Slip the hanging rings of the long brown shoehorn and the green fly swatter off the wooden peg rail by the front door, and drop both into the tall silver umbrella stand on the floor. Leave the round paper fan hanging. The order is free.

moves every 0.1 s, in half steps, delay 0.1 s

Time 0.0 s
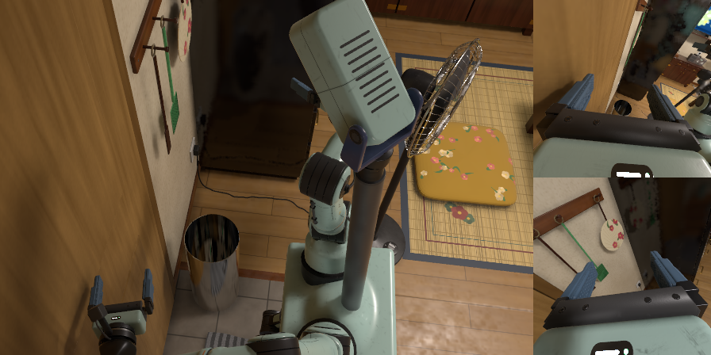C555 R539769519440520578580517558094e540732412 L437775376491522597599490512094e514739322

hold
R493498502500498500500
R479496506501494498492
R453492516501486496500
R426488525502476494493
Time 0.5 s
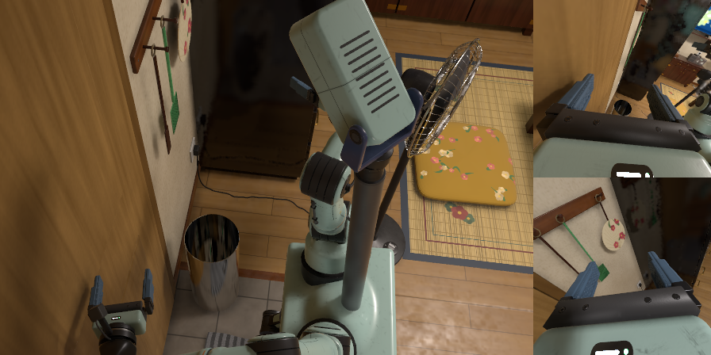C555 R536768520438520575578516560086e541732413 L437775375491522597599490512094e514739322

R401482533504468493500e515488538
R384480537502464491493e514488553
R376478541503462490500e513488563
R375478540503462490492e517488571
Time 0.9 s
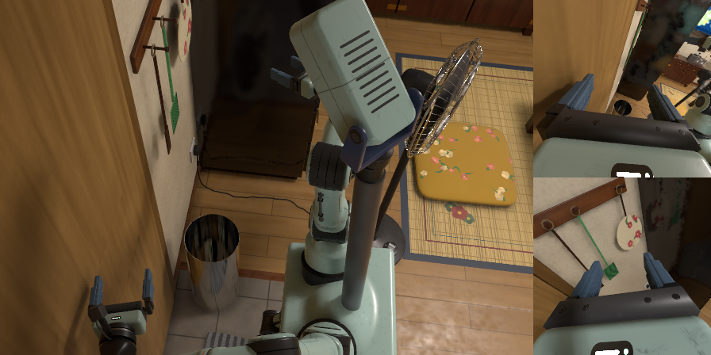C555 R517765527424523561564511576072e544730421 L437775376491522597599490512094e514739322

R375478540505460491500e515492579
R375478540505460491493e512496587
R375480540503460490500
R378478540503462490493
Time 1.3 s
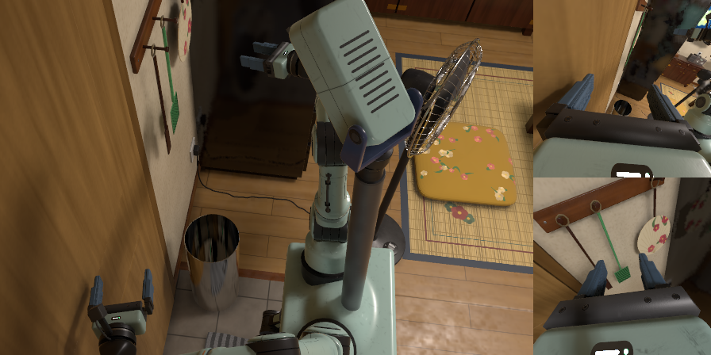C555 R494761534413527541544505590057e546729437 L437775375490522597599490512094e514739322

R378478540503462490500
R378478540505460491495
R379484538504464493500
R380492536502468494500
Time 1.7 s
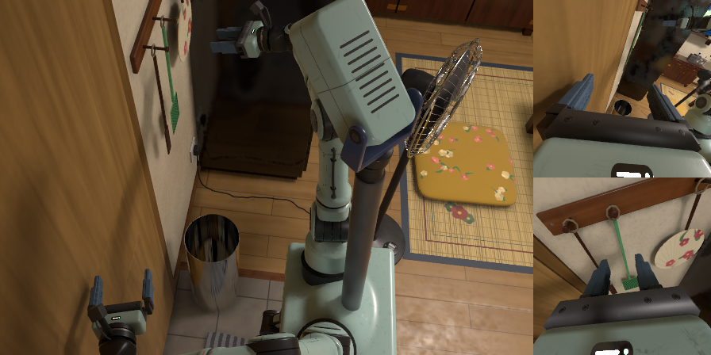C555 R471757541407532519521502598045e547733458 L437775375490522597599490512094e514739322

R382504530502478494500
R384518522503486497495
R392528515501494498500
R403532511500498500496
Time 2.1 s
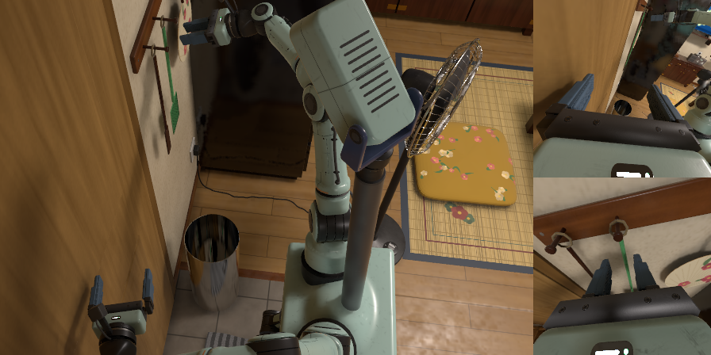C555 R450759545406534509509500600040e544742476 L437775376490522597599490512094e514739322

R422528511
R442522507
R468514505
R486506501
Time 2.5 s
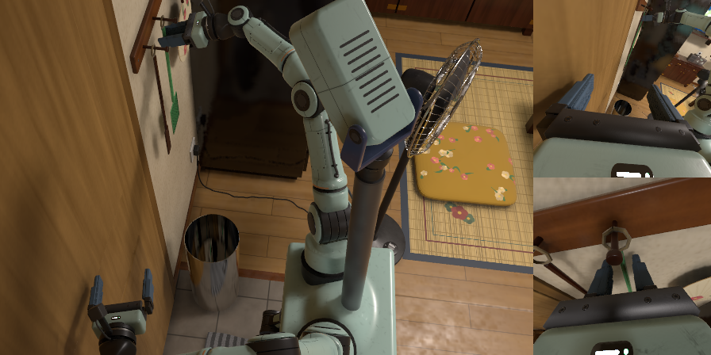C555 R439763546406534508509500600036e540747482 L437775376490522597599490512094e514739322

hold
hold
R500500500500500500493
hold
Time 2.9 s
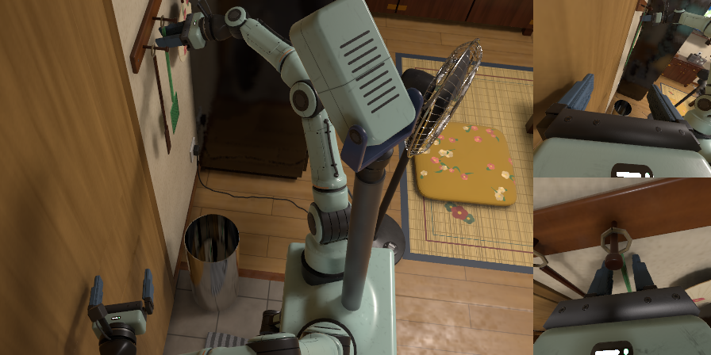C555 R438764547406534509510500600029e539748483 L437775376490522597599490512094e514739322

R500500500500500500493
hold
R500500500500500500493
hold
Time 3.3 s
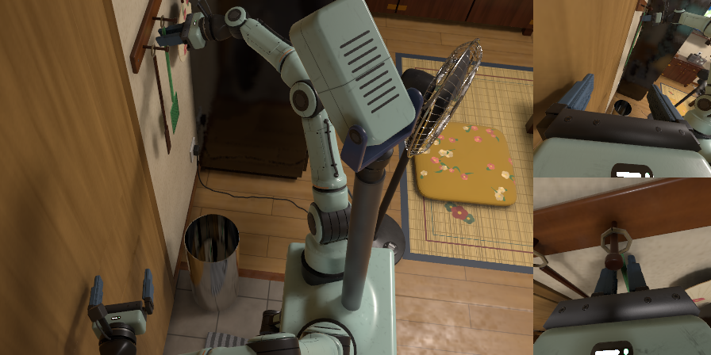C555 R438764547406534509510500600015e539748483 L437775376491522597599490512094e514739322

R500500500500500500494
hold
R500500500500500500497
hold
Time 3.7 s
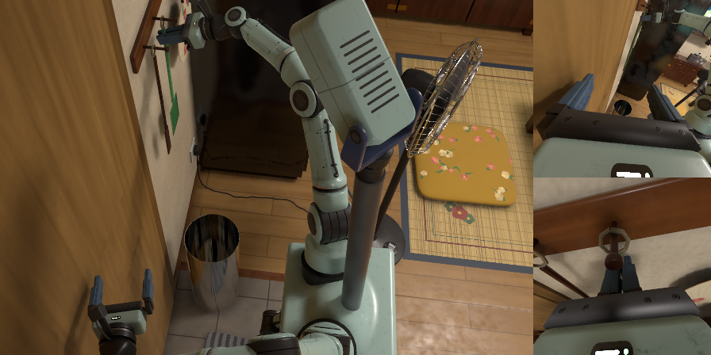C555 R438764547406534509510500600009e539748483 L437775376491522597599490512094e514739322

R500500500500500500497
R504496501
R507488504
R524486502
R542490499
R561496495
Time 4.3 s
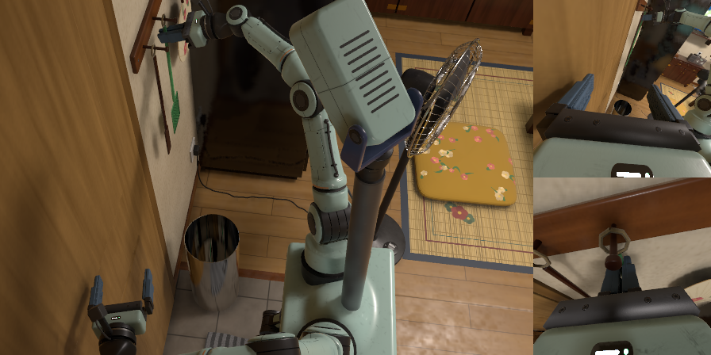C555 R441762547406534509510500600009e541746481 L437775376491522597599490512094e514739322

R568498493
R560500492
R546500494
R528500497
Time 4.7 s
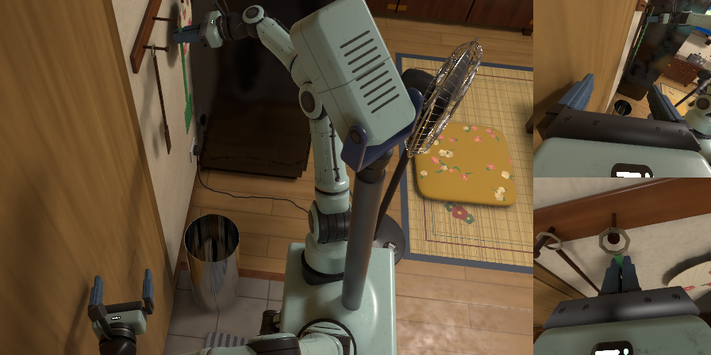C555 R452762546406534509510500600009e545741475 L437775375491522597599490512094e514739322

hold
hold
hold
R501512493
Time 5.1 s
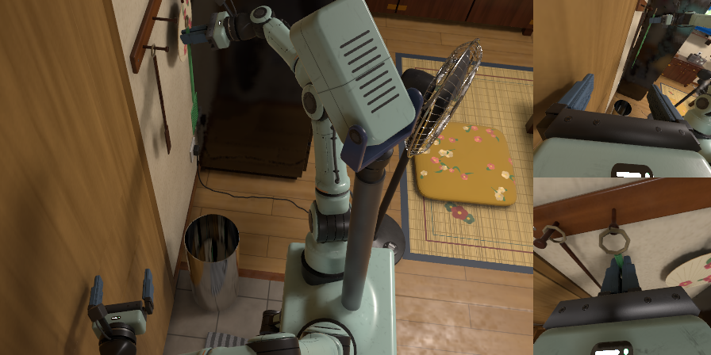C555 R454761546406534509510500600009e545741475 L437775376491522597599490512094e514739322

R502526481500498500500
R508550462500494500500
R510570446500492500500
R514590432500490500500
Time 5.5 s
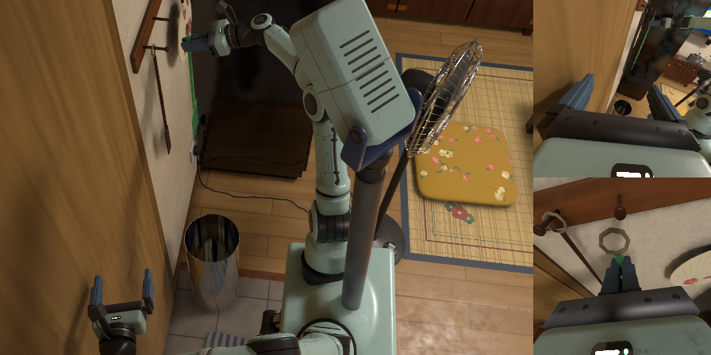C555 R455767541406534507507500600009e546740473 L437775376491522597599490512094e514739322

R515600425500490500500
R516606420500490500500
R516606420500490500500
R516606420500488497500
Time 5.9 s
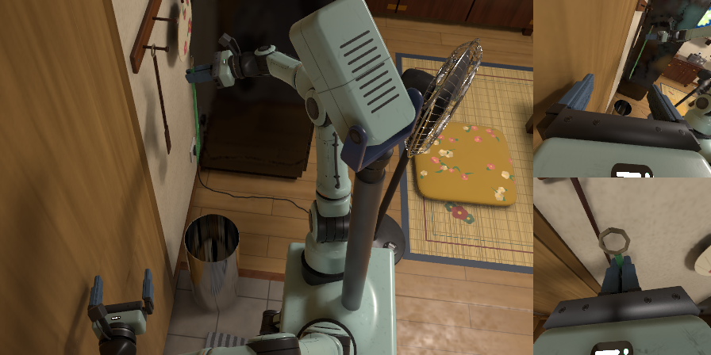C555 R458788526406533501501500600009e547736466 L437775376491522597599490512094e514739322

R516606420500488497500
R516606420500488497500
R516606420500488500500
R516608420500488500500
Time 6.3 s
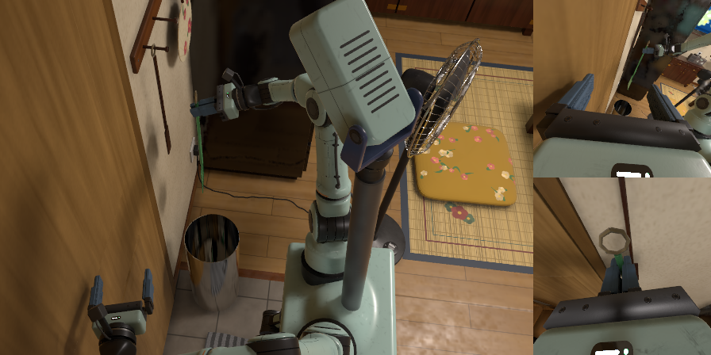C555 R461807512406534494494500600009e546737468 L437775375491522597599490512094e514739322

R513610423500490500500
R513612428498490499500e500536560
R509614435500490497500e502548577
R509618445500492497500e500564588
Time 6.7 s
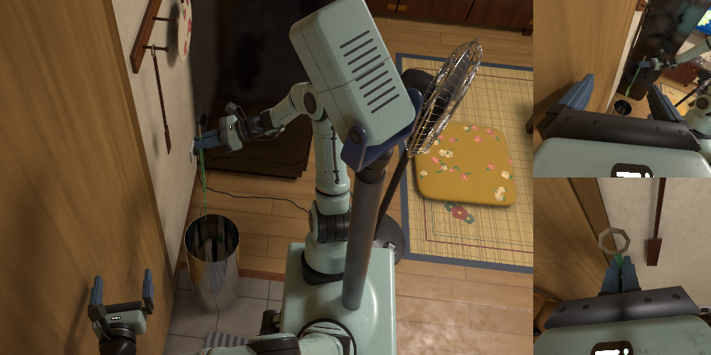C555 R463827498407534488488500599009e546743478 L437775375491522597599490512094e514739322

R504622451501492498500e494578593
R499628460501494496500e490596595
R497630469e486608590
R492630481501498496500e483616581
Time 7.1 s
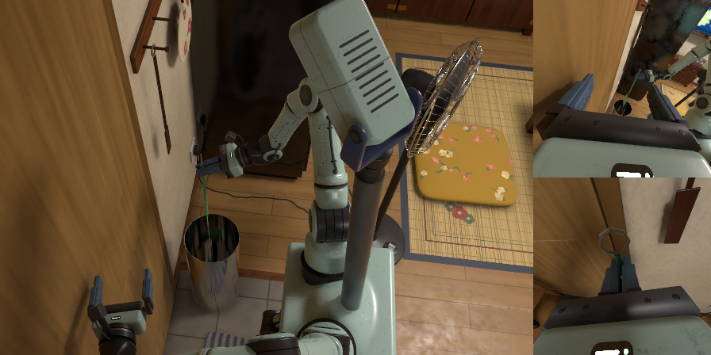C555 R463850491408536485484500599009e545759495 L437775375490522597599490512094e514739322

R490634490501498496500
R488632496501500496500
R488632496499500494500
R487632497501500493500
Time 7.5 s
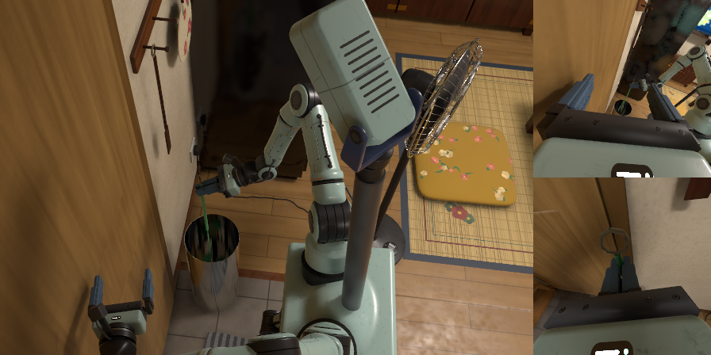C555 R461874489409538485484500599009e540782507 L437775376490522597599490512094e514739322

R487632497
R487632497502500494500e476624517
R487632497e478624508
R487632500501500496500e480622499
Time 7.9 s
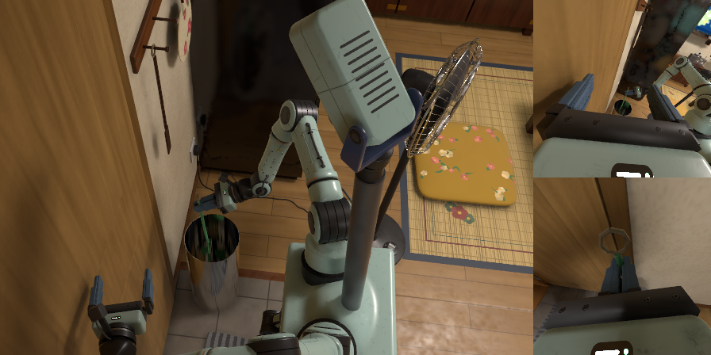C555 R459898489410541485483500599009e536805511 L437775376490522597599490512094e514739322

R487632497499500494500e482620490
R487630497501502493500e481614482
R488632498
R488624498501502496500
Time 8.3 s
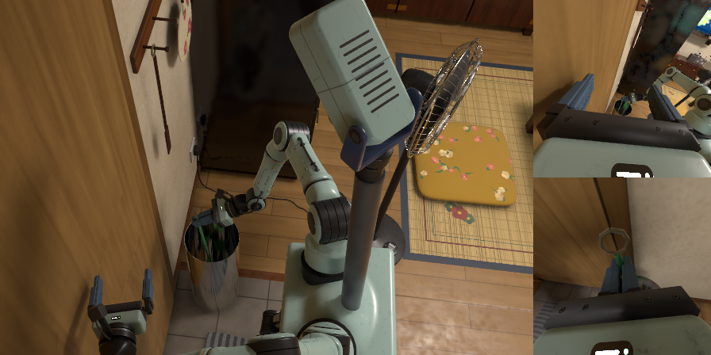C555 R456922488411543485483500599009e532827508 L437775375490522597599490512094e514739322

R488612498501500496500
R491584498
R494556501
R497528500
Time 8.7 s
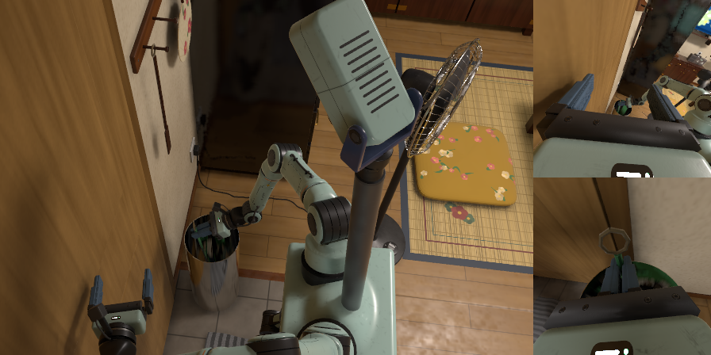C555 R454939488412545485483500599009e529842502 L437775376490522597599490512094e514739322

hold
hold
hold
R502498501500500500540
R502498501500500500540
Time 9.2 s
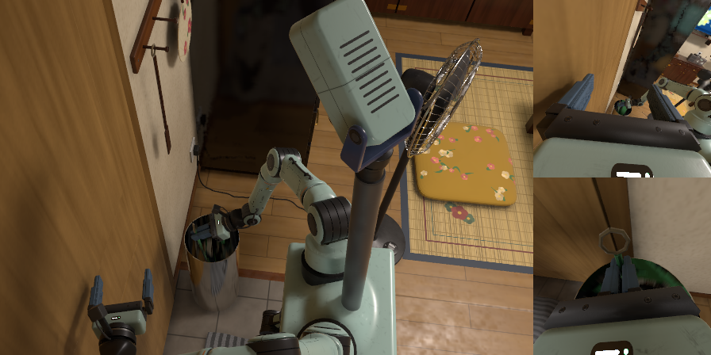C555 R454941488412545485483500599009e529843501 L437775376490522597599490512094e514739322

R502500501500500500540
R500500500500500500520
hold
hold
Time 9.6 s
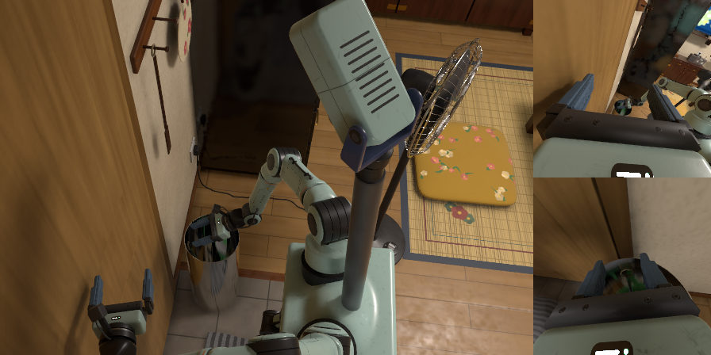C555 R454940488412545485483500599062e529843501 L437775376491522597599490512094e514739322

R500498500
R500488500
R503472500
R506444502
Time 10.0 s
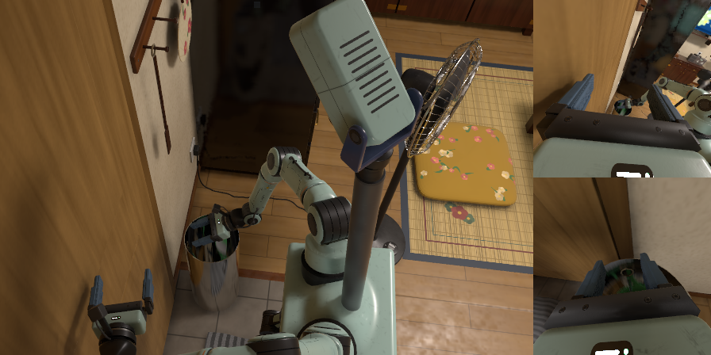C555 R454938488412545485483500599062e529841502 L437775376491522597599490512094e514739322

R510416503500500503497
R513392503499500504500
R514378501499500504500
R516372503499500504500
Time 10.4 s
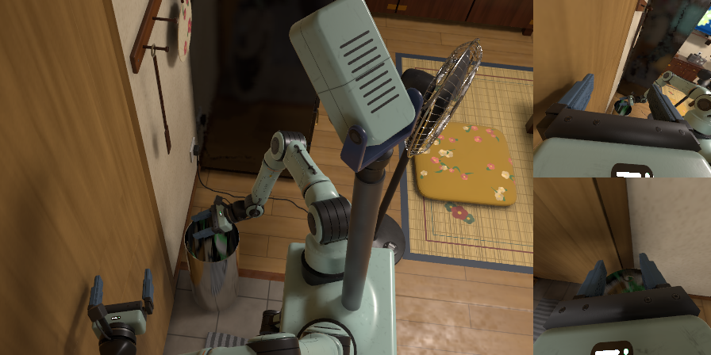C555 R457921488411544485484500599059e533825508 L437775376491522597599490512094e514739322

R514370501499500504500
R516372503498500506500
R514372501498498506497
R516372503
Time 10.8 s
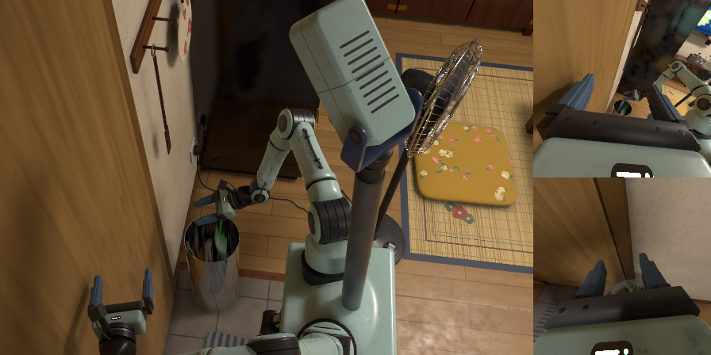C555 R460897489410541485484500599056e537804511 L437775376491522597599490512094e514739322

R514372501499498504500
R516372503499500504500
R514372501499500507497
R515372504e530382457
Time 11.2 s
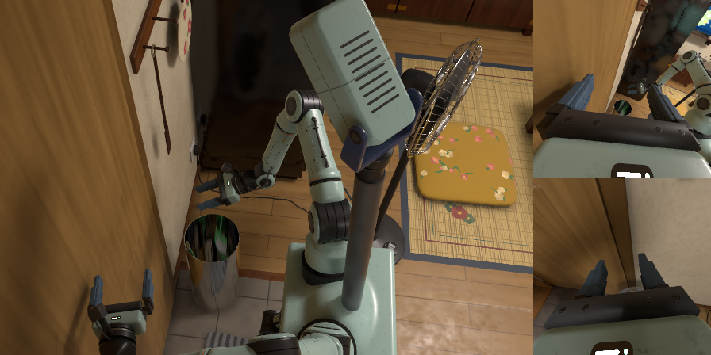C555 R463874489409539485484500599053e541781507 L437775376491522597599490512094e514739322

R512372504499500504500e529382446
R511372509499502504500
R510372510499502504500
R506372515499504504500
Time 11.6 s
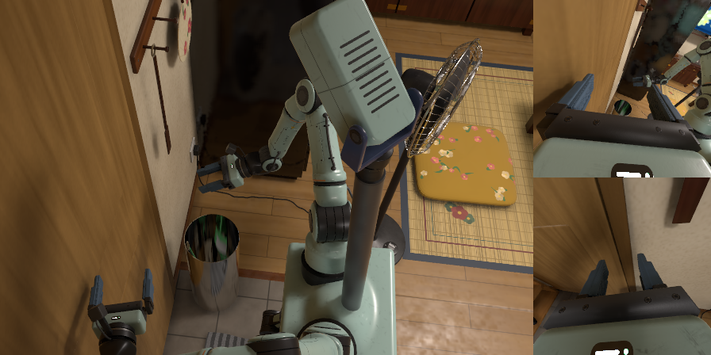C555 R465851491408536486485500599053e545759495 L437775376491522597599490512094e514739322

R503372518500504503496
R501374521500506503500
R499374523500506503500
R496374527499506502500
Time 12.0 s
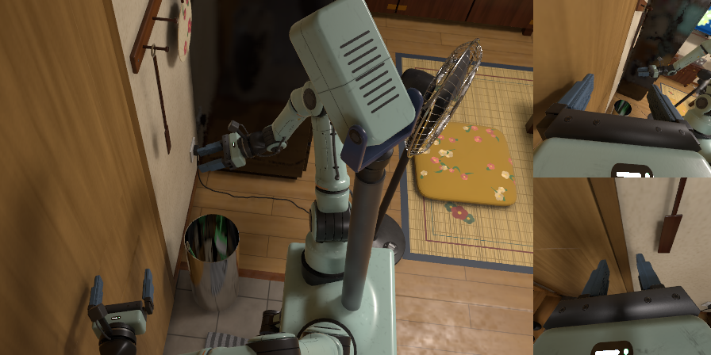C555 R465828494407535489488500599049e546741476 L437775376491522597599490512094e514739322

R493374531499508502500
R489374535499510502500
R490376538500510503497
R488378540500510503500e495476424
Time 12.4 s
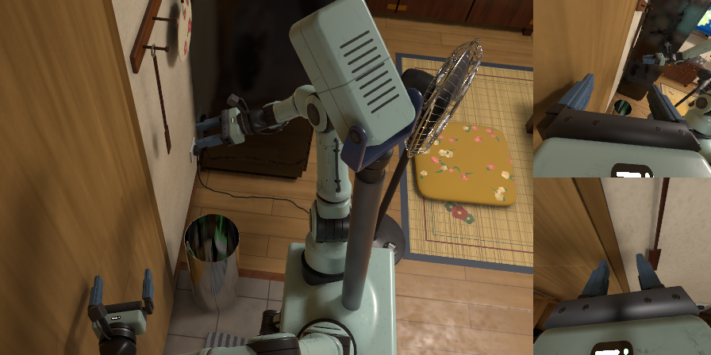C555 R464805500406535494493500600046e546733457 L437775375491522597599490512094e514739322

R487378541499512502500
R487380541500512500500
R487378541500512500500
R487378541500512500500
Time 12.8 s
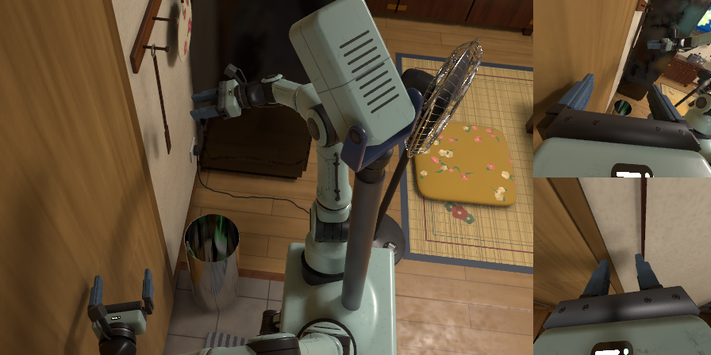C555 R462783508406535500500500600046e546730446 L437775375491522597599490512094e514739322

R484378541499512502500e493496477
R474386541499512502500e491500492
R460400540500510500500e490502510
R432442533500508500500e492508538
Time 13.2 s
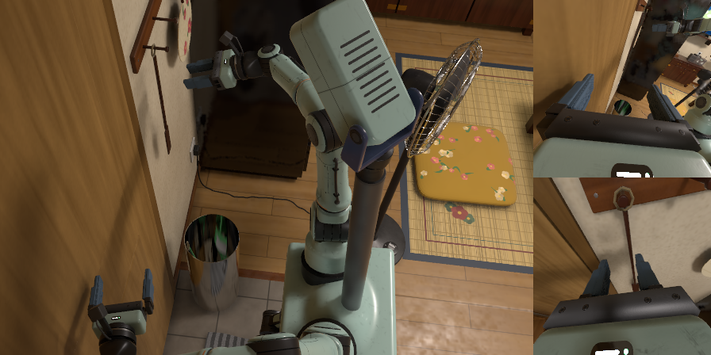C555 R457762515406535507507500600046e544730444 L437775375490522597599490512094e514739322

R412484526500506500494
R404518517
R412528510500500503496
R434526505
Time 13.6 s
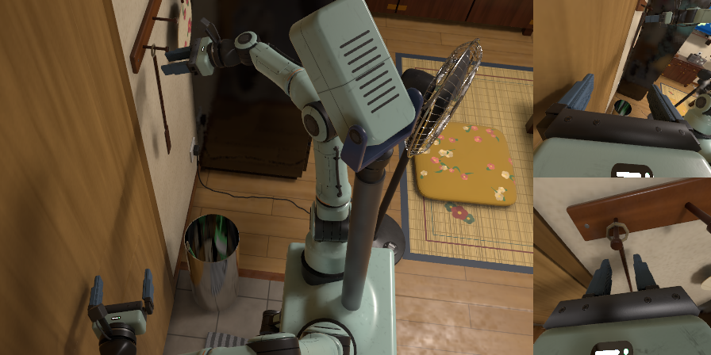C555 R441761519407535509510500600036e544733456 L437775376490522597599490512094e514739322

R455518505
R476510501
hold
hold
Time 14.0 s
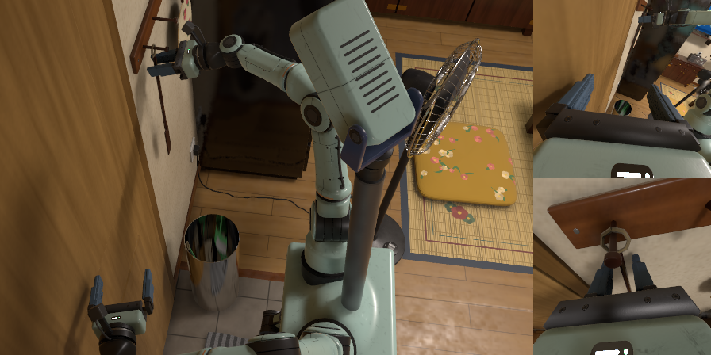C555 R435763519406534509509500600036e544735462 L437775376490522597599490512094e514739322

hold
hold
R500500500500500500493
hold
R500500500500500500493
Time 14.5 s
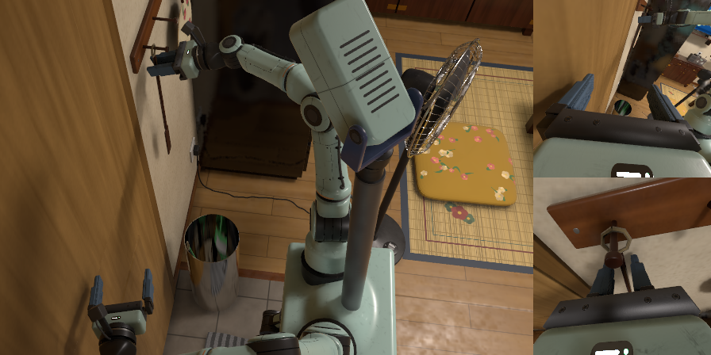C555 R435764519406534509509500600029e544735462 L437775376491522597599490512094e514739322

hold
R500500500500500500493
hold
R500500500500500500493
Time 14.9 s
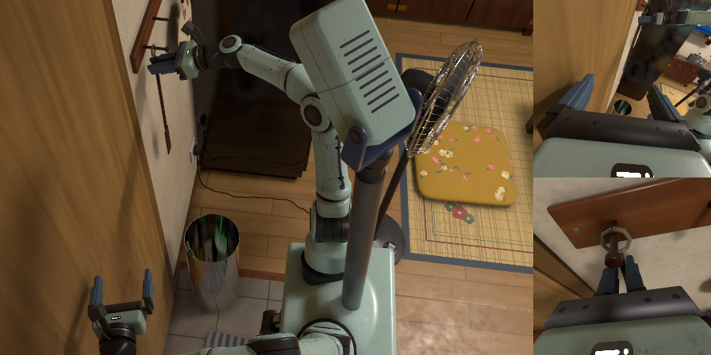C555 R435764519406534509509500600017e544735462 L437775376491522597599490512094e514739322

hold
R500500500500500500496
hold
hold
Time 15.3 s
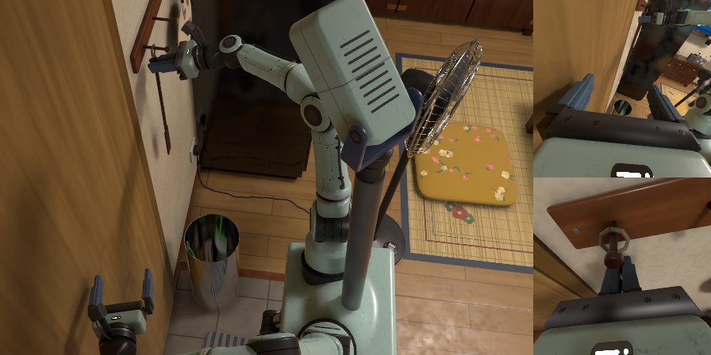C555 R436763519406534509509500600009e544735462 L437775376491522597599490512094e514739322

R503494500
R512488502501500498497
R531486500
R551492498
R565496493
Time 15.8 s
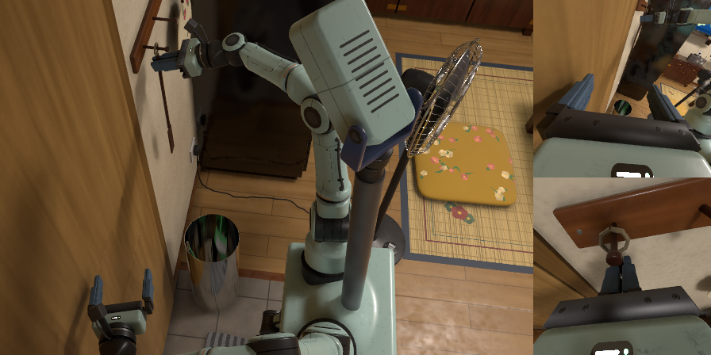C555 R440762519407535509509500600009e544733458 L437775376491522597599490512094e514739322

R566498495
R555498496
R539500496499500502500e495494468
R521500496e495496481
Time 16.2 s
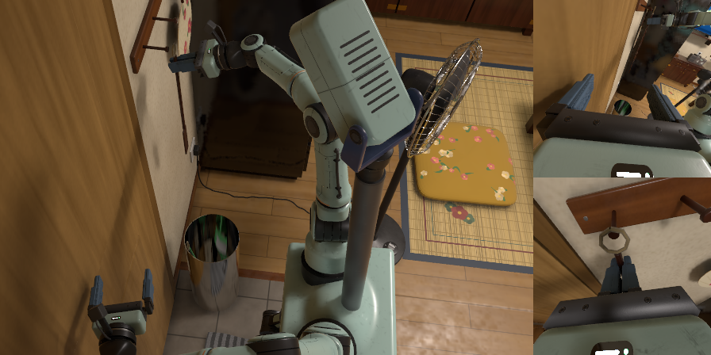C555 R451761518406534509509500600009e544731450 L437775376491522597599490512094e514739322

hold
hold
hold
hold
hold
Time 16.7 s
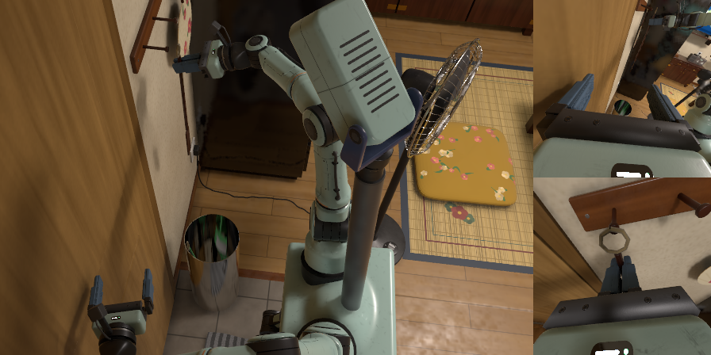C555 R452762518406534509509500600009e544731449 L437775376491522597599490512094e514739322

R504512495
R508528491501498498500
R518556481500494500500
R526580472500490500500
R533604462500490500500
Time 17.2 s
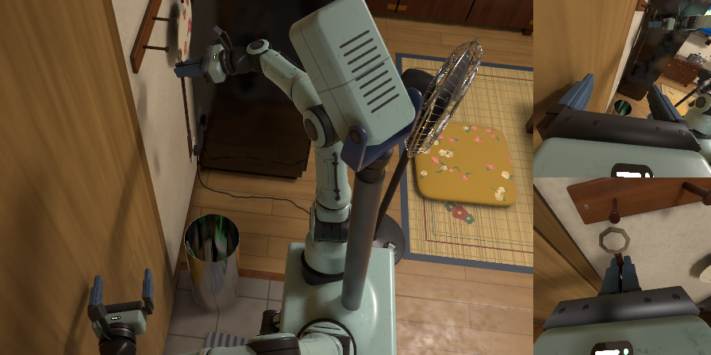C555 R454768516406534507507500600009e545730448 L437775375491522597599490512094e514739322

R537616458500488500500
R538620456500488500500
R538622456498488499500
R537622455498488499500
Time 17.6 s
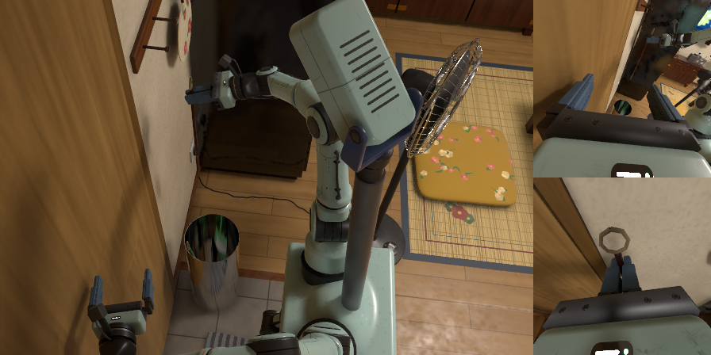C555 R459786510406534501501500600009e546731451 L437775375491522597599490512094e514739322

R539622455500486497500
R538622456501486498500
R537622458500488500500
R533624460498488499500
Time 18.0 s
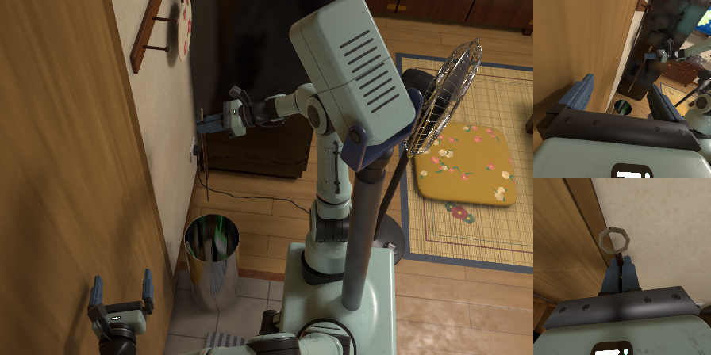C555 R467811501406534493493500600009e547735464 L437775375491522597599490512094e514739322

R528626463500490497500
R521628468501490496500e513568611
R516630471501492496500e515584615
R509630479501494496500e514598612
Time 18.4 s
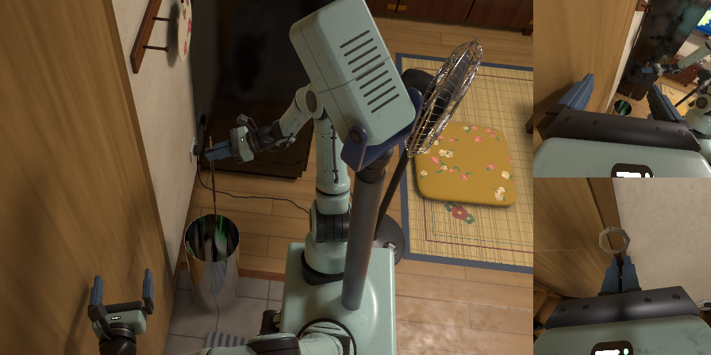C555 R472834494407535487486500599009e548747484 L437775375491522597599490512094e514739322

R502632481501496496500
R494634488499496494500
R489634491501498493500
R485634496501500493500
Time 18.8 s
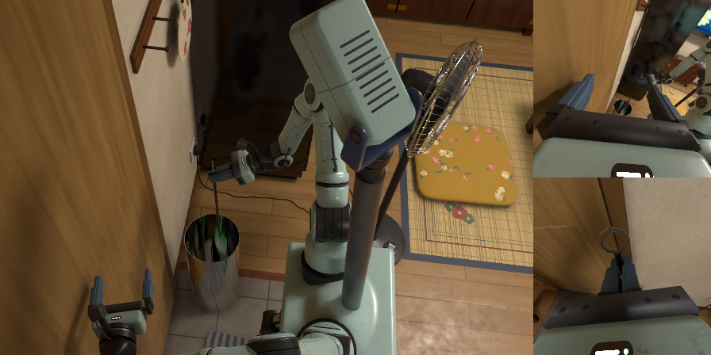C555 R472858491408537485484500599009e548768502 L437775375490522597599490512094e514739322

R484634495501500493500
R483634496501500493500
R483634496501500493500e481626533
R484634497502500491500
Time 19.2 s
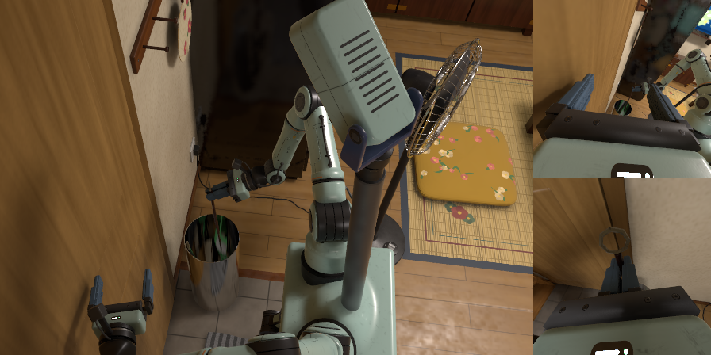C555 R469883490410541485483500599009e544791510 L437775376490522597599490512094e514739322

R484632497501500493500
R484632497501500493500
R483632496501502493500
R483632496502502491500
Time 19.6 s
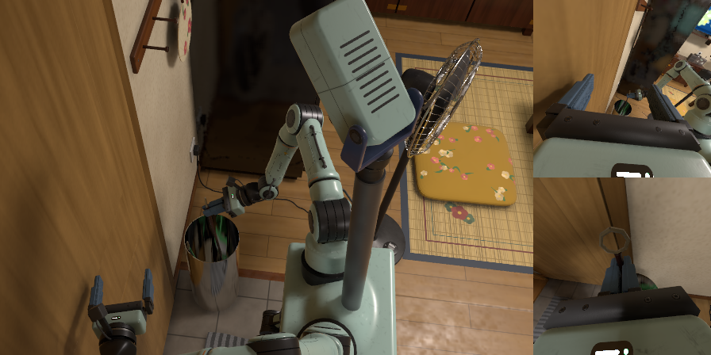C555 R466904490411544485483500599009e541808512 L437775376490522597599490512094e514739322

R481632498
R484626497501500493500
R486614499501500493500
R490586500
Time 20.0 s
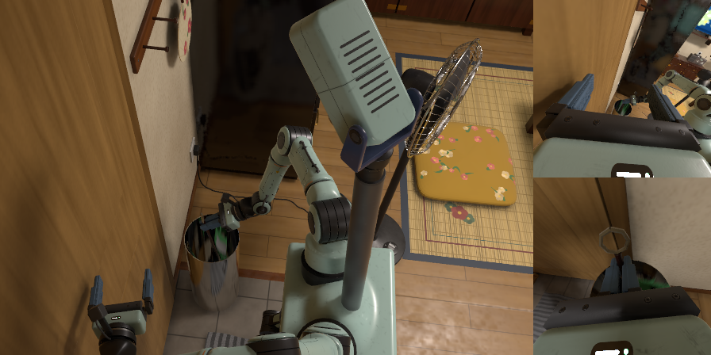C555 R462931489413548485483500599009e534833507 L437775376490522597599490512094e514739322

R493556499
R497528500
hold
R500502500
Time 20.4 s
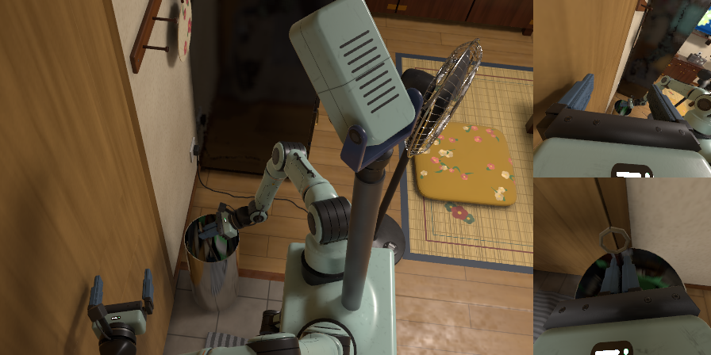C555 R461940489414549485483500599009e533840504 L437775376490522597599490512094e514739322

hold
R500500500501500498500
hold
hold
R500500500500500500540
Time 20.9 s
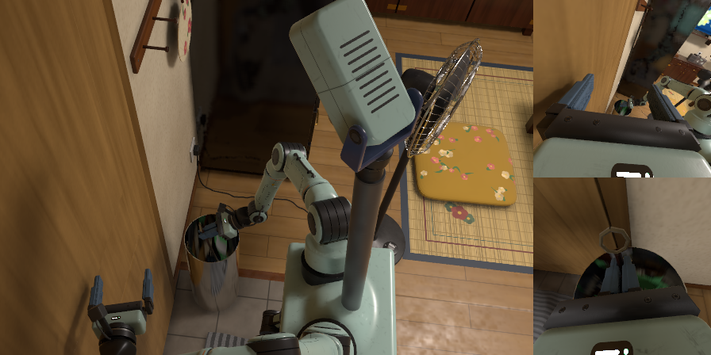C555 R461941489415550486483500599009e533840504 L437775376491522597599490512094e514739322

R500500500500500500540
R500500500500500500540
R500500500500500500515
hold
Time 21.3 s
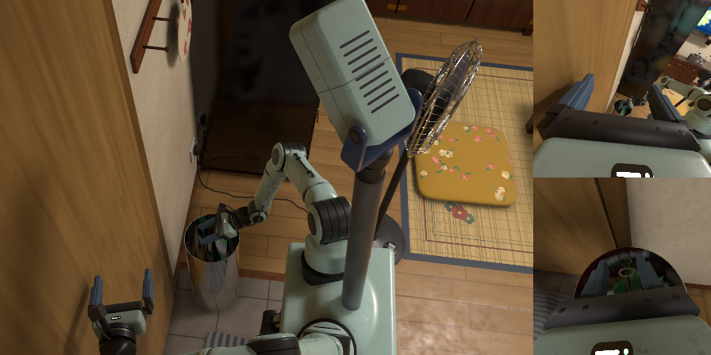C555 R461941489415550486483500599049e533840504 L437775376491522597599490512094e514739322

hold
hold
hold
R500498500
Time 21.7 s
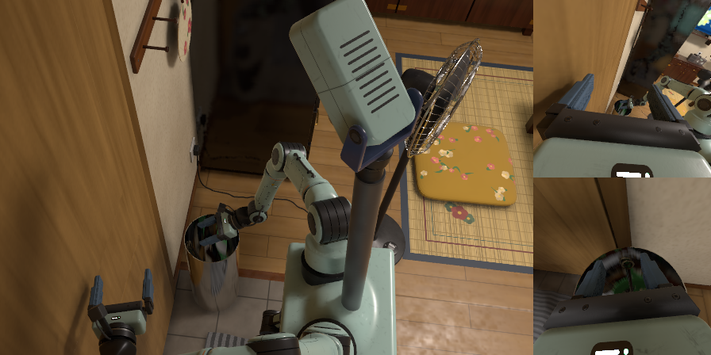C555 R461941489415550486483500599062e533840504 L437775376491522597599490512094e514739322

R503490500
R507478501500500500510
R513456503
R520432504500500500511
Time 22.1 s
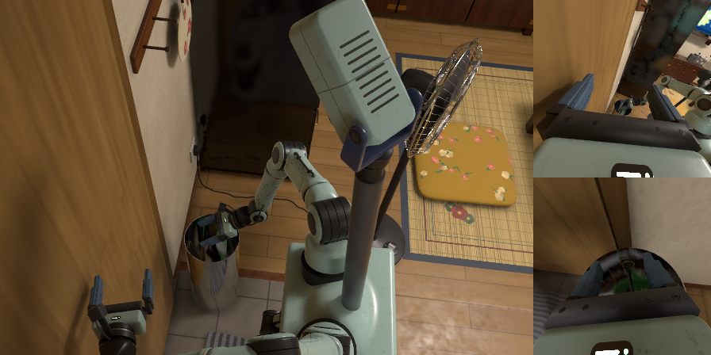C555 R462938489415550486483500599072e534836505 L437775376491522597599490512094e514739322

R525410505
R529400506500500500508
R527402504e529404524
R525414505499500502503
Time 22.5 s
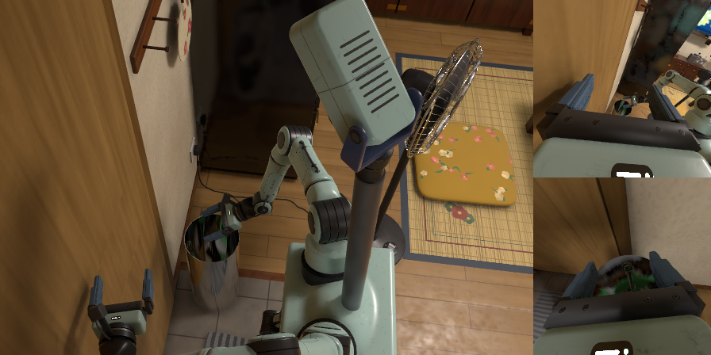C555 R466922490415550486484500599091e538820511 L437775376491522597599490512094e514739322

R519436502
R512458502
R506478499
hold
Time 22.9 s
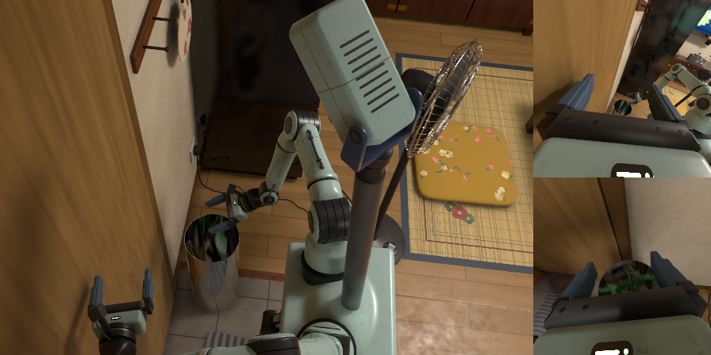C555 R470911490414550486484500599094e541811512 L437775375491522597599490512094e514739322

hold
hold
hold
hold
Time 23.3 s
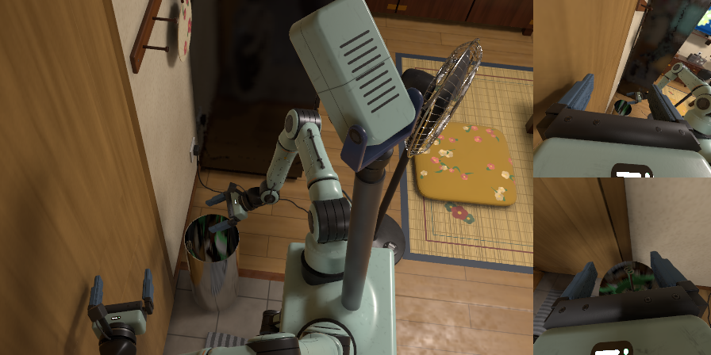C555 R470911490414550486484500599094e541811512 L437775376491522597599490512094e514739322

hold
hold
hold
hold
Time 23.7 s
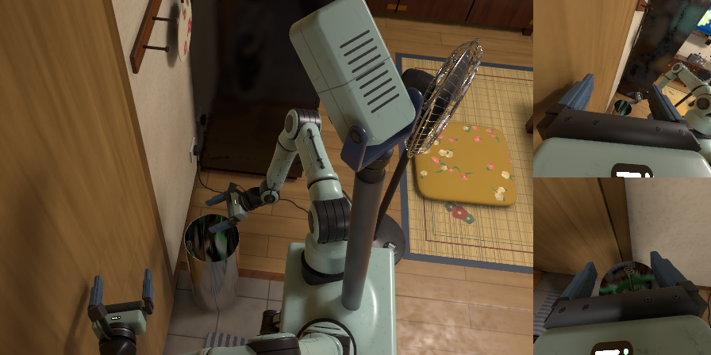C555 R470911490414550486484500599094e541811512 L437775376491522597599490512094e514739322

hold
hold
hold
hold
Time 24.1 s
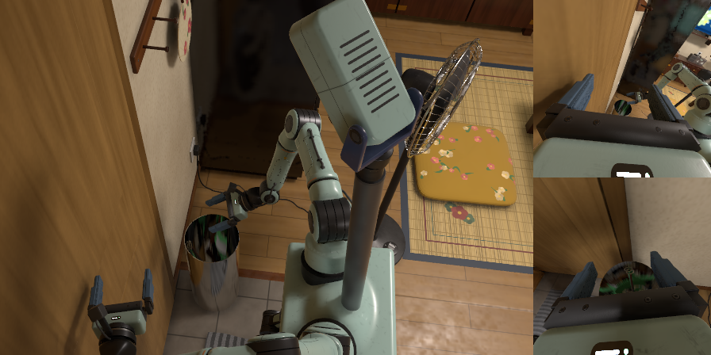C555 R470911490414550486484500599094e541811512 L437775376491522597599490512094e514739322

done
